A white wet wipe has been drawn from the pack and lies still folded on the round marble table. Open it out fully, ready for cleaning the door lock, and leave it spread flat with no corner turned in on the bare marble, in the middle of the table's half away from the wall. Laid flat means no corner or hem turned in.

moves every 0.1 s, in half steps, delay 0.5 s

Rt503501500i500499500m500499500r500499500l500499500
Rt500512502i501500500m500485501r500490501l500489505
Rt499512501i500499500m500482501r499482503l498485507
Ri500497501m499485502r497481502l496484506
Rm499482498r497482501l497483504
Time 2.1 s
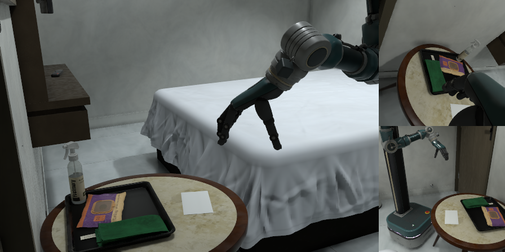C517 R528567448500600500408500540096t515488623i521606624m504606625r487607622l472604602e615536489

Ri500497500m500482497r499482499l498483503
Rm501483496r501482498l501484501
Ri500498500m501484494r502483496l503485500
Ri500494500m501484493r502483495l505485498
Rm501485492r502484494l505486497
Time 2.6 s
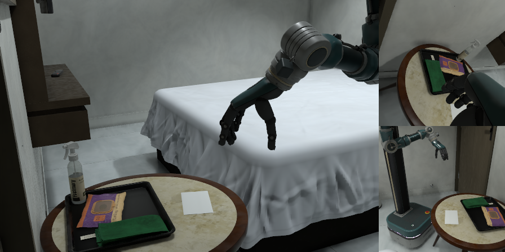C517 R528567448500600500408500540078t515500624i521603625m503585627r485584624l468584610e615536489

Ri500495500m501486491r502485493l506486496
Rm500487490r502486491l506487495
Rm500488489r502487491l505487494
Rm500489489r502488490l505488493
Rm501490488r502489489l505489492
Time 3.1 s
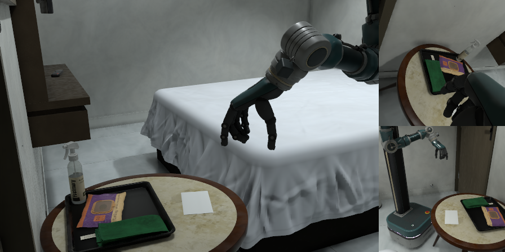C517 R528567448500600500408500540060t515500624i521595625m505556617r487556618l473558610e615536489

R496500500500498502500m501491488r502489488l504493494
R488498498500496506500m500493487r501491488l503496495
R476498496502492512500m500496490r501494490l502498496
R464496496502488518500m500499492r500497492l502499496
R454494494504484522500m500501494r500499494l502499496
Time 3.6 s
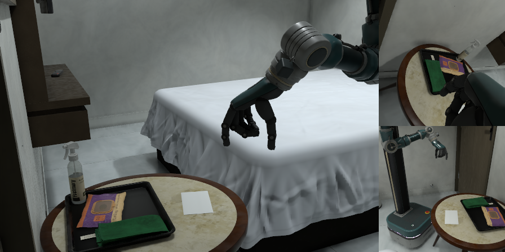C517 R528567448500600500408500540049t515500624i521593625m505537599r490534603l480538600e615536489

R444490493504480528500m500501495r500500494l503499496e464508540
R436490489504474532500m500502495r500500494l503499495
R430486489504468536500m500502495r500500494l503499495
R428484485504462538500m500502495r500501495l502499495e451502560
R430484483506458540500m500503495r500501495l502499495e443498571
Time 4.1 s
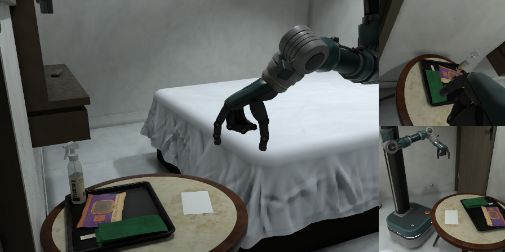C517 R521566447489599501406489533047t515500624i521593625m506531583r492526588l481531592e611536492

R432484483508454542500r499502495l502500495e437494575
R436486483508450540500r499502495l502500495e435488579
R444490487510444538500r499502496l502500495e433480583
R450496494514442534500r500502496l502500495e431470587
R460504504516440530500r500503496l502500495e429462589
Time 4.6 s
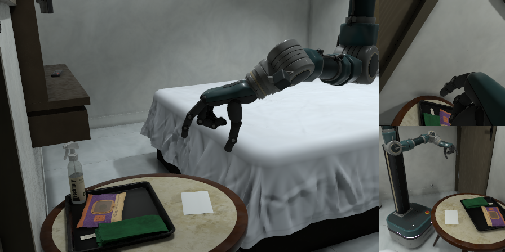C517 R503563443459591498409460504048t515500624i521593625m506534574r492527579l481529584e599537506

R466510516518438524500r500503496l502501495e431454589
R474518532522436518500r499503496l502501495e433446589
R480522550524436512500l501501495e437436587
R485526570526440506500l501501495e441428585
R489526590528444500500l501501495e445422583
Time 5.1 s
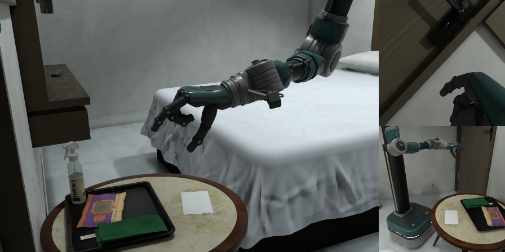C517 R488560441438576482434436461049t515500624i521593625m506535572r491530571l482529577e582532526

R493524610532448494500l501502496e451418578
R495512626532452490500l501502496e459414572
R497506642534456484500l501502496
R501496652532462480500l501502496
R505484656532470478500l501502497
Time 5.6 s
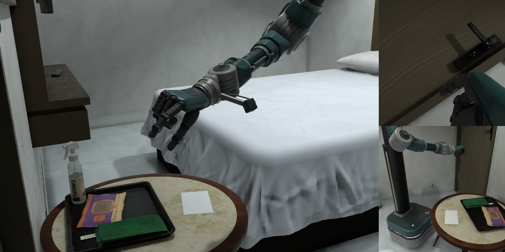C517 R483567457446577466474447419049t515500624i521593625m506535572r491533566l481531569e567516547

R509472656530476476500
R511462652528480476500
R515454644526482476500l501500499
R519450632524486476500
R521448620522490478500
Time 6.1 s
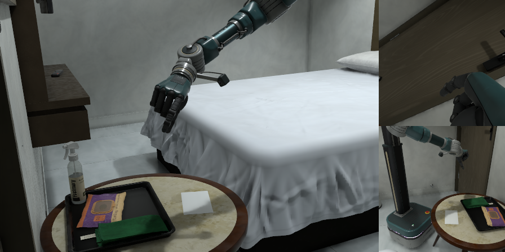C517 R483567490466590473496470405049t515500624i521593625m506535572r491533566l480533564e560494564

R523450604518494480500
R521452588516496484500
R519458572512498486500
R515464554510498488500
R512474536506498490500
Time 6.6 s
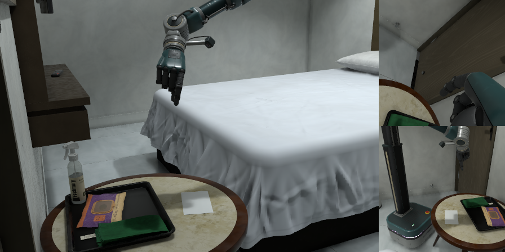C517 R488557526488599490506491401049t515500624i521593625m506535572r491533567l480533562e559476573

R508484518
R504494506502500498500
hold
hold
hold
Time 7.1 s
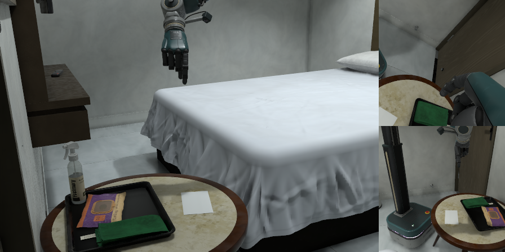C517 R493547544499600499508499400049t515500624i521593625m506535572r491533567l480533562e561468577

hold
hold
R502498496
R502498494
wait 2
R502498498
hold
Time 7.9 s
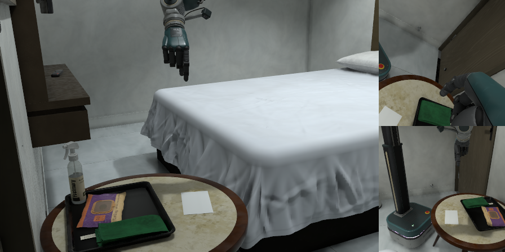C517 R493547545500600500508500400049t515500624i521593625m506535572r491533567l480533562e561467577

R502500498
R502506496e496506498
R502516496e496514498
R502524498e498526498
R500532498e498534498
R502540498e498544498
R500548496e496548498
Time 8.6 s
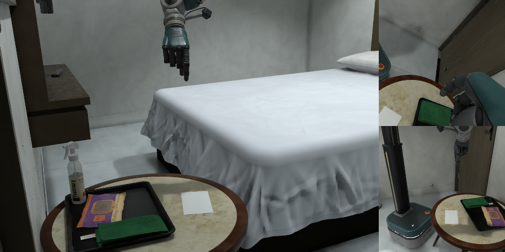C517 R493547545500600500508500400049t515500624i521593625m506535572r491533567l480533562e561468577

R502552498e498552496
R500546498e498546498
R502542498e498546500
R500542496e498548500
R502548498e498552498
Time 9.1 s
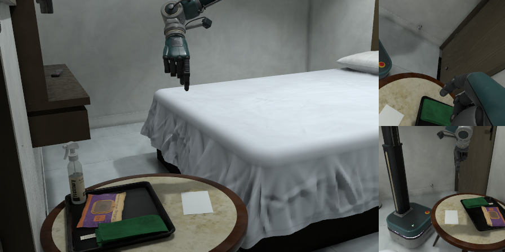C517 R493556545500600500508500400049t515500624i521593625m506535572r491533567l480533562e561476577

R502546498e498548498
R502542498e500544500
R502544498e498548498
R500540498e498546498
R500540498e498544498
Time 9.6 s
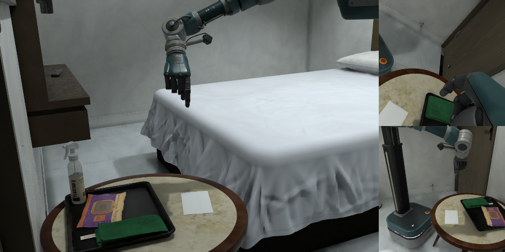C517 R493570545500600500508500400049t515500624i521593625m506535572r491533567l480533562e561488577

R500540496e498544500
R502548496e500550498
R502546498e500548498
R502542500e498544498
R500538498e498542500
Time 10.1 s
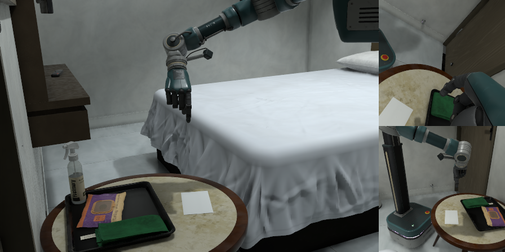C517 R493579545500600500508500400049t515500624i521593625m506535572r491533567l480533562e561499577

R500542498e498546500
R502546498e500550500
R502546498e500552500
R502548498e500552498
R502544498e498546498
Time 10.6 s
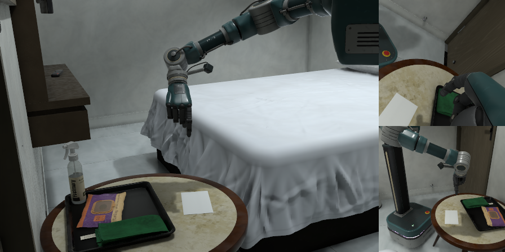C517 R493590545500600500508500400049t515500624i521593625m506535572r491533567l480533562e561510577

R500542498e498544498
R500540498e498546500
R502546498e500550498
R502542498e500544498
R500538498e498540498
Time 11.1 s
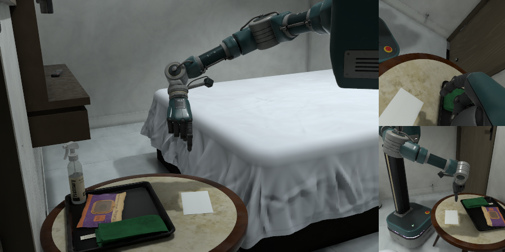C517 R493603545500600500508500400049t515500624i521593625m506535572r491533567l480533562e561522577

R500538496e498542500
R500540498e500546500
R502536498e502544502
R500526500e500536500
R502518498e500524500
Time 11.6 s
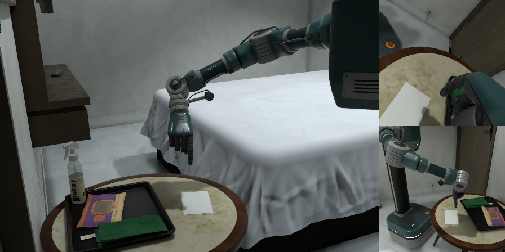C517 R493613545500600500508500400049t515500624i521593625m506535572r491533567l480533562e561532577

hold
hold
hold
hold
R498514488
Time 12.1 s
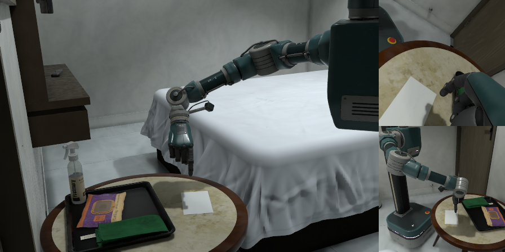C517 R493621545500600500508500400049t515500624i521593625m506535572r491533567l480533562e561541577

R496528480
R492546470
R490556468
R492564468
R494564474500502500500
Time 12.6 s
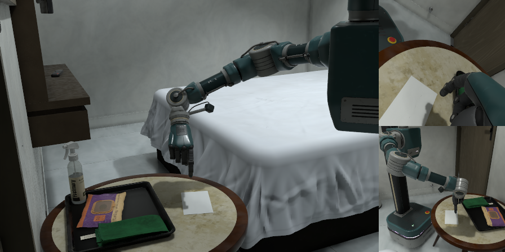C517 R493622544500600500507500400049t515500624i521593625m506535572r491533567l480533562e561542577

R498558482
R498550488
R500536494
R500522496
R500510498
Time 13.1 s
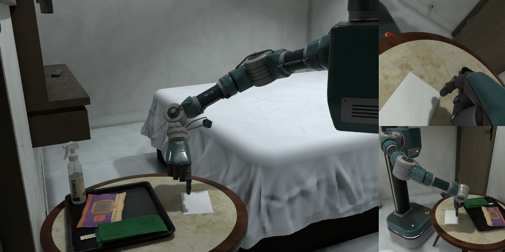C517 R491637537501600499507499400049t515500624i521593625m506535572r491533567l480533562e556550571

hold
hold
hold
hold
hold
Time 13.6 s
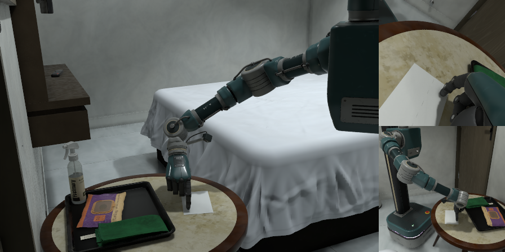C517 R491644536501600499507499400049t515500624i521593625m506535572r491533567l480533562e554556567

R500498500
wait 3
R502500498
R502502498
R502504498
R500506498
R500506498
hold
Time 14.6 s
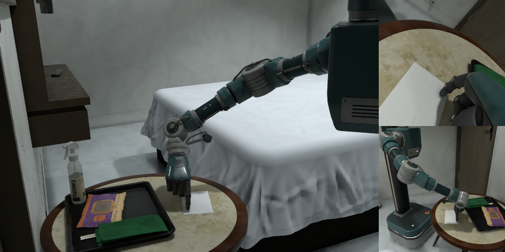C517 R490644536500600500507500400049t515500624i521593625m506535572r491533567l480533562e554556567

hold
hold
R502504500
hold
hold
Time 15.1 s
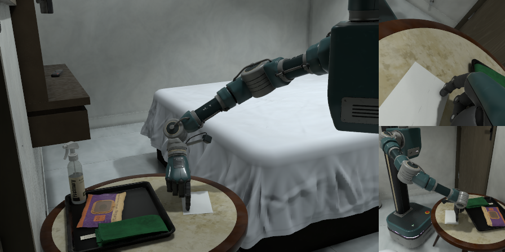C517 R490645536500600500507500400049t516500624i521593625m506535572r491533567l480533562e554556567

hold
R504504502500498502500
R508502506500494502500
R514504514500488500500
R520504522500482500500
R526504528500476500500
R530504536500472500500
R532504538500468498500
R536504538500466498500
R538504536500466500500
R538504534500466500500
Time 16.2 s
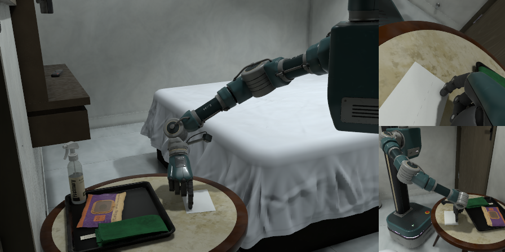C517 R493645540499600500518500402049t514500624i521594625m506535572r491533567l480533562e555556568

R538504532500470498500
R540504530502476498500
R542504532502484498500
R546504532500490500500
R546504530
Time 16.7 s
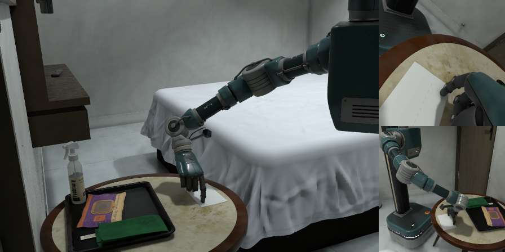C517 R500645548499600500542500409049t514500624i521594625m506535572r491533567l480533562e556555569

R546504528
R542504526
R538504526
R532504520
R524504514
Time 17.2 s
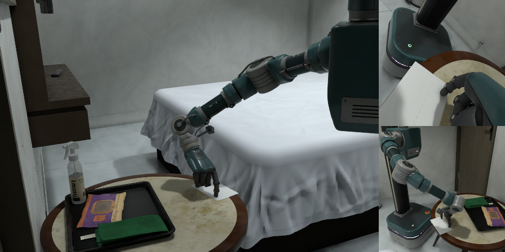C517 R510645555499600500556500417049t514500624i521594625m506535572r491533567l480533562e561553574

R516504508
hold
hold
hold
hold
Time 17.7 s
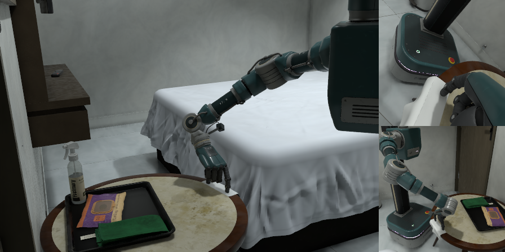C517 R518645561499600500556500417049t514500624i521594625m506535572r491533567l480533562e568552579

hold
hold
hold
hold
hold
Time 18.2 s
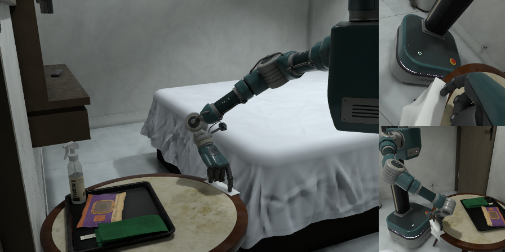C517 R519645562499600500556500417049t514500624i521594625m506535572r491533567l480533562e569552579

hold
R500504498
R496504494
R488504488
R480504482
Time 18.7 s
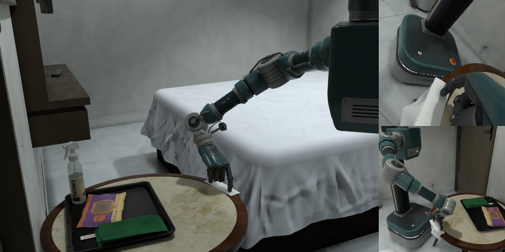C517 R519645562499600500556500417049t514500624i521594625m506535572r491533567l480533562e569552579

R474504478
R474504478
R474504478
R474504480
R474504478
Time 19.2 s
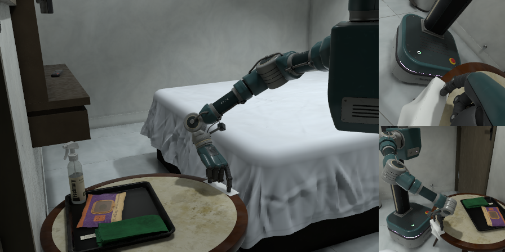C517 R517645560500600500556500417049t516500624i521594625m506535572r491533567l480533562e567552578

R476504478
R476504478
R474504480
R474504478
R474504478
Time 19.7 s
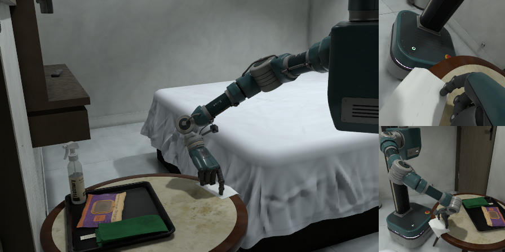C517 R510645555500600500556500417049t516500624i521594625m506535572r491533567l480533562e561554573

R476504478
R474504478
R476504478500498500500
R478504478500494500500
R482504476500488500500
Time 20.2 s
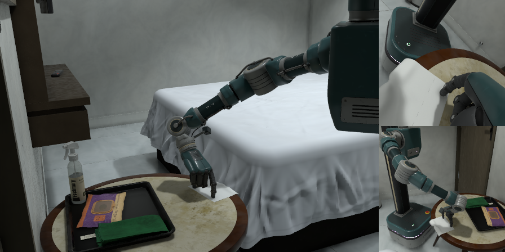C517 R504645551500600500556500417049t516500624i521594625m506535572r491533567l480533562e555555568

R488504476500478500500
R494502474500470500500
R498504474500464500500
R502504474500462500500
R506502474500460500500
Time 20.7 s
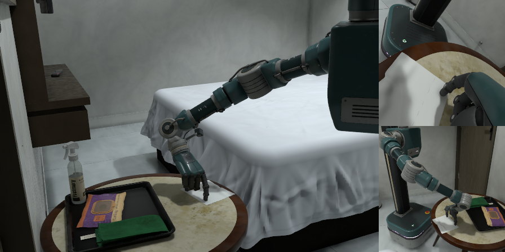C517 R498645546500600500559500419049t516500624i521594625m506535572r491533567l480533562e549556562

R508504474500460500500
R508504474502460500500
R510504474502460500500
R510504474500460500500
R512504476500460500500
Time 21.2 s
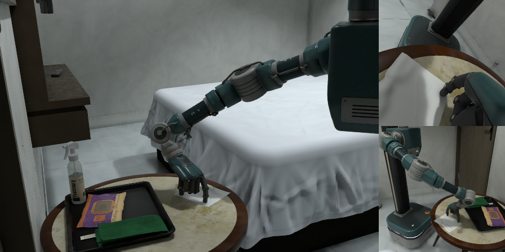C517 R497645541500600500580500440049t515500624i521593625m506535572r491533567l480533562e543556556

R514504478500460500500
R516504478500460500500
R516504478500460500500
R518504480500460500500
R518504480500460500500
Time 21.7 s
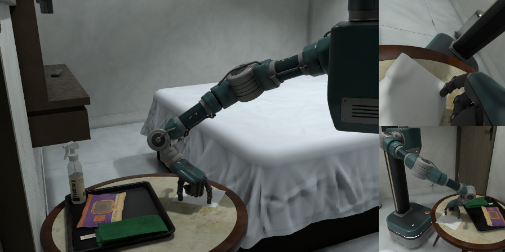C517 R498645535500600500595500470049t515500624i521593625m506535572r491533567l480533562e540555552

R520504482500460500500
R520504482500460500500
R522504486502460500500
R524504486500460500500
R524504488500460500500
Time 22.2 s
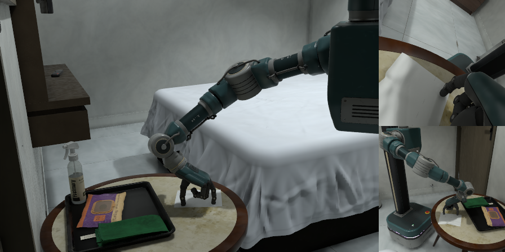C517 R502645530500600500600500503049t515500624i521593625m506535572r491533567l480533562e539553551

R524504490500462500500
R526504492500462500500
R526504494500460500500
R526504494500460500500
R526504496500460500500
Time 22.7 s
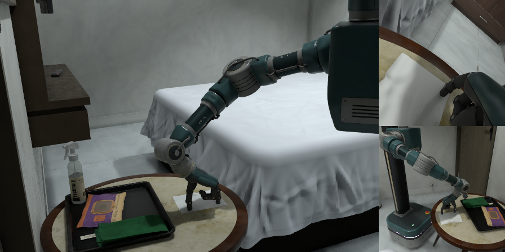C517 R507645527500600500593500536049t515500624i521593625m506535572r491533567l480533562e538550551

R526504498500460500500
R526504500500460500500
R526504500500460500500
R526504502500460498500
R526504504500462498500
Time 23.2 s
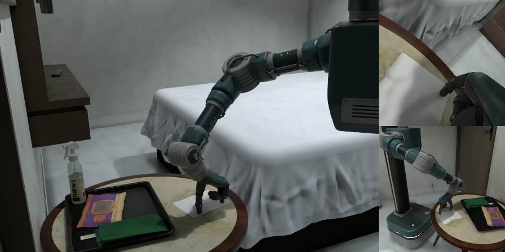C517 R513645525500600500574500568049t515500624i521593625m506535572r491533567l480533562e538547552

R526504506500462500500
R526504508500460500500
R526504508500460500500
R524504510500460498500
R522504512502460500500
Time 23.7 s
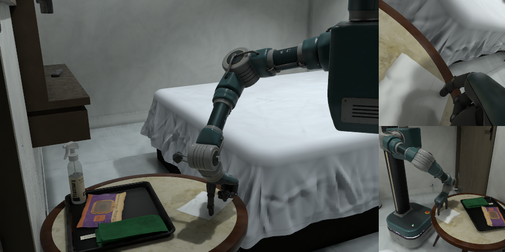C517 R518645526500600500550500587050t515499624i521593625m506535572r491533567l480533562e538544554

R522504514502460500500
R522504514500462500500
R520504514500464498500
R516504514502468498500
R514504512502474498500
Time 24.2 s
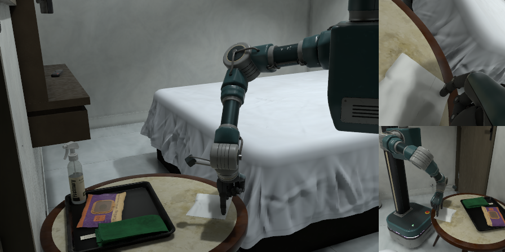C517 R523645528500600500518500598050t516499624i521593625m506535572r491533567l480533562e539540556

R510504508500480500500
R508504504500488500500
hold
hold
hold
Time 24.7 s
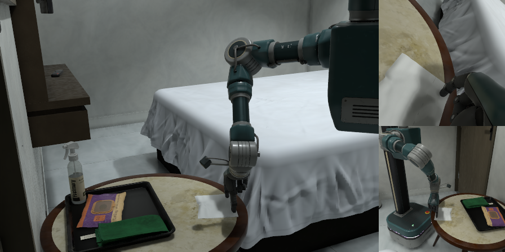C517 R527645532500600500490500599050t516499624i521593625m506535572r491533567l480533562e540537559

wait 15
R502490500e506498508
R502484500e510498512
R502486500e508498510
R502494498e504502504
hold
hold
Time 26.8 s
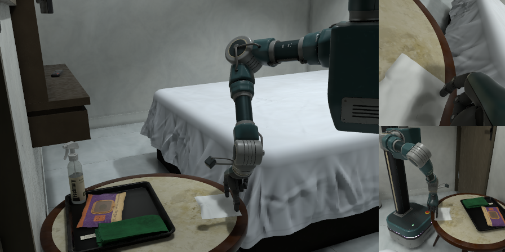C517 R528644532500600500485500599049t515500624i521593625m506535572r491533567l480533562e541536560

hold
R486496496e506508506
R470494492e512520510
R454494490e516528514
R444496489e514536508
R438500489e508536500
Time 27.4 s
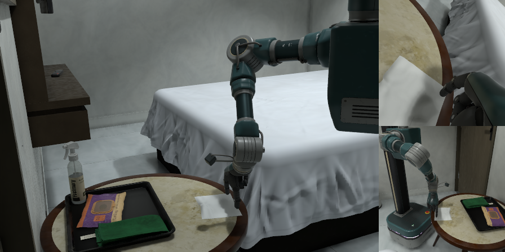C517 R528642532500600500485500599049t515500624i521593625m506535572r491533567l480533562e542536561

R442506491e496526488
R456514492
R472518494
R488514496
R496508498
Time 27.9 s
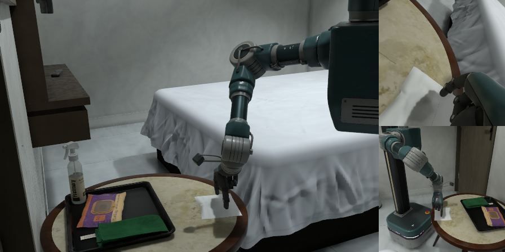C517 R515642530500600500485500599049t515500624i521593625m506535572r491533567l480533562e545543563

hold
R502502498
hold
hold
hold
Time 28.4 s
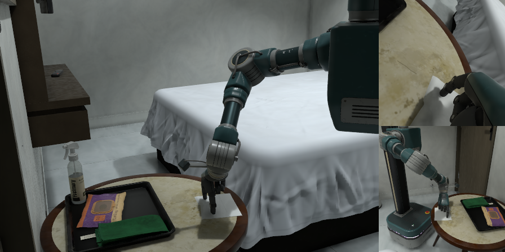C517 R510645529500600500485500599049t515500624i521593625m506535572r491533567l480533562e543545560

hold
R506504500
R510504500
R520504502
R530504504
R538504506
R544504506
R548504506
R550504506
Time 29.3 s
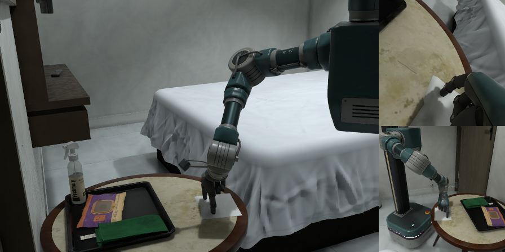C517 R510645529499600500485500599049t515500624i521593625m506535572r491533567l480533562e544546561

R550504506
R550504506
R548504506
R542504506
R536504504
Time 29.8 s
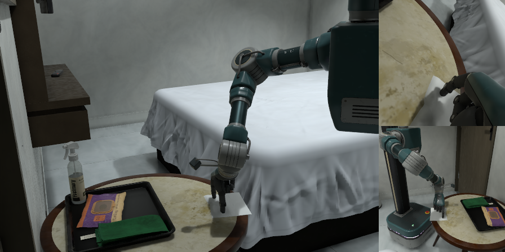C517 R520645531499600500485500599050t516500624i521594625m506535572r491533567l480533562e547546565

R526504502
R518504502
R510504500
hold
hold
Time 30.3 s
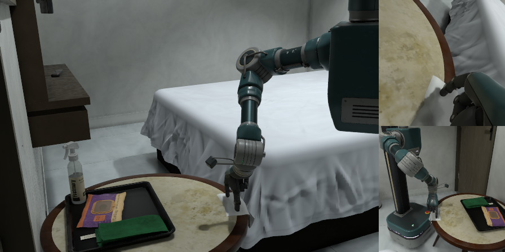C517 R530645532499600500485500599050t516499624i521594625m506535572r491533567l480533562e551546568

hold
hold
hold
hold
hold
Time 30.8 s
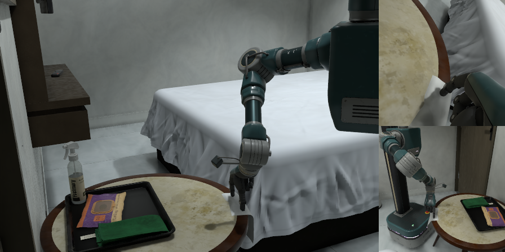C517 R532645533499600500485500599050t516499624i521594625m506535572r491533567l480533562e552546569

hold
hold
hold
hold
hold
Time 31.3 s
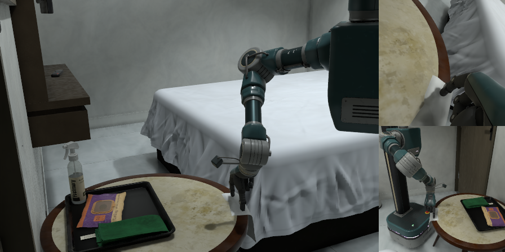C517 R532645533499600500485500599050t516499624i521594625m506535572r491533567l480533562e552546569

hold
hold
R500504498
R494504498
R482504496
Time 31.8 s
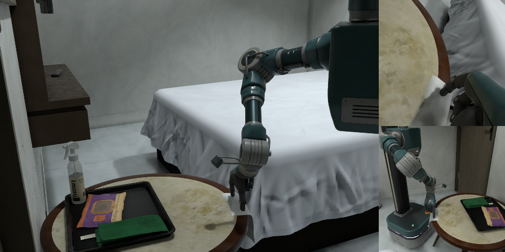C517 R532645533499600500485500599050t516499624i521594625m506535572r491533567l480533562e552546569

R474502496
R466502494
R462502494
R460502494
R460502496500500500500
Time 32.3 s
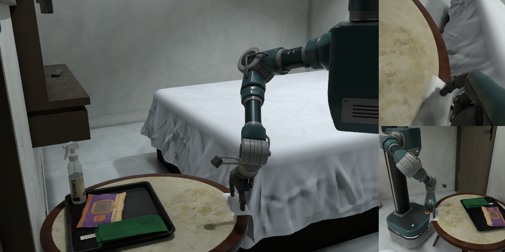C517 R532645533500600500485500599050t514499624i521594625m506535572r491533567l480533562e551546568

R460502496500498500500
R460502496500496500500
R458502496500492500500
R456502498500490500500
R454502498500490500500
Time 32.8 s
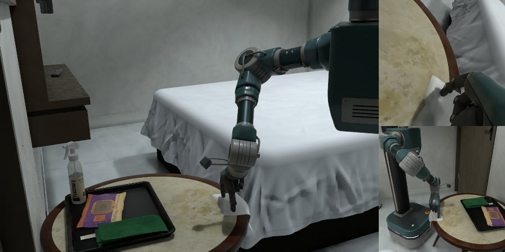C517 R523645532500600500485500599050t513499624i521594625m506535572r491533567l480533562e548546566

R452502498500490500500
R448502500500488500500
R446502503500488500500
R444502503500488500500
R446502503500488500500
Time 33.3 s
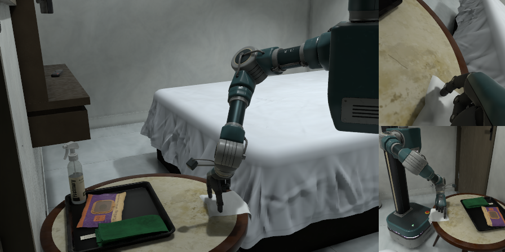C517 R512645532500600500479500598050t514499624i521594625m506535572r491533567l480533562e545544563

R452502502500488500500
R456502502500490502500
R466502502500492502500
R476502500
R488502498500498500500
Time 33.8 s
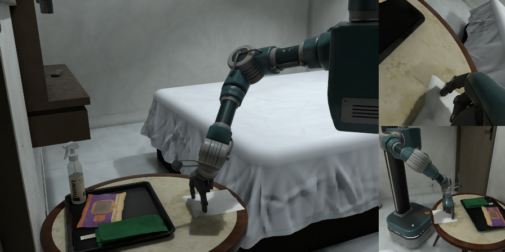C517 R499645532501600500470500595050t514499624i521594625m506535572r491533567l480533562e542543559

hold
hold
hold
R502490498
R502482498
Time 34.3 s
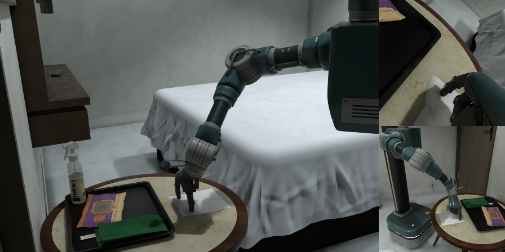C517 R490645533500600500464500593050t514499624i521594625m506535572r491533567l480533562e540543557

R500482500
hold
hold
hold
hold
R502476498t500504500i500497500m499509527r499507528l501500518
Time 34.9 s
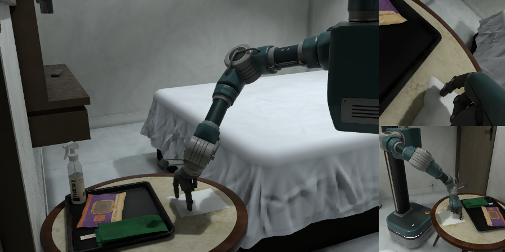C517 R490643533500600500464500593049t515500624i521593625m506535572r491533567l480533562e540542558

R504452498t500498500i500502500m498551552r496551555l497520543
R512420496t500492500i500509500m499562546r494560548l492560541
R524402492t500486499i500510500m499555521r498562521l491564520
R534392486i500506500m499527502r501528502l495543497
R546396484i500505499m500513499r502513499l500516494
R556402479r501506499l500508496
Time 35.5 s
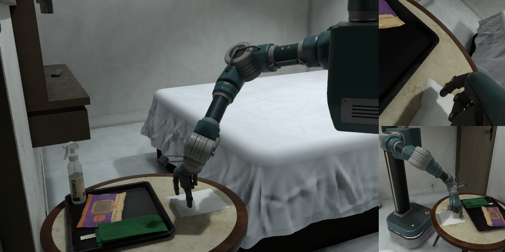C517 R490638533500600500464500593053t515501624i521592625m505547605r489543601l481534586e541538559

R562412477l500507496
R556430479l499504498
R546452484
R526474490
hold
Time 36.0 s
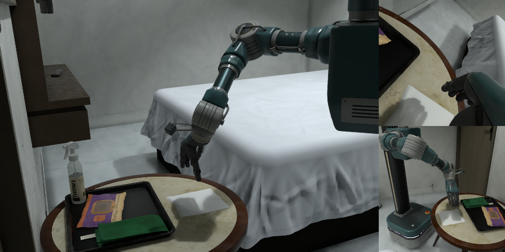C517 R499613530499600500464500593096t515488623i521605624m504606625r488605622l473600604e546522566

hold
hold
hold
hold
R500502496
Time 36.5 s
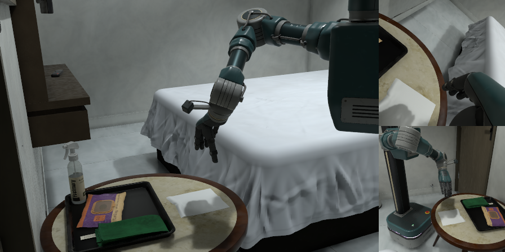C517 R508602527500600500464500593096t515488623i521606624m504607625r488607622l472604602e550516568

hold
hold
R502498498
hold
hold
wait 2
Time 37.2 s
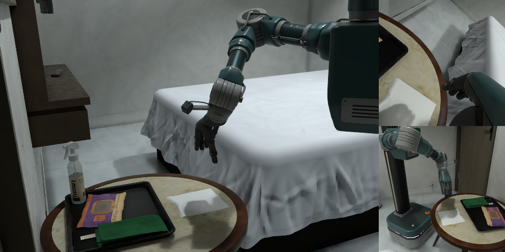C517 R508603527500600500464500593096t515488623i521606624m504607625r488607622l472604602e549516568

hold
hold
hold
hold
hold
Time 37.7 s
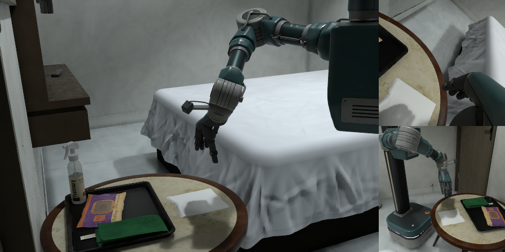C517 R508603527500600500464500593096t515488623i521606624m504607625r488607622l472604602e549516568

hold
hold
hold
hold
hold
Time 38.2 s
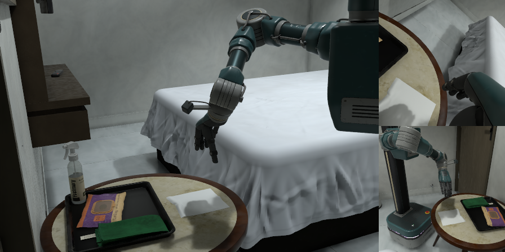C517 R508603527500600500464500593096t515488623i521606624m504607625r488607622l472604602e549516568

done
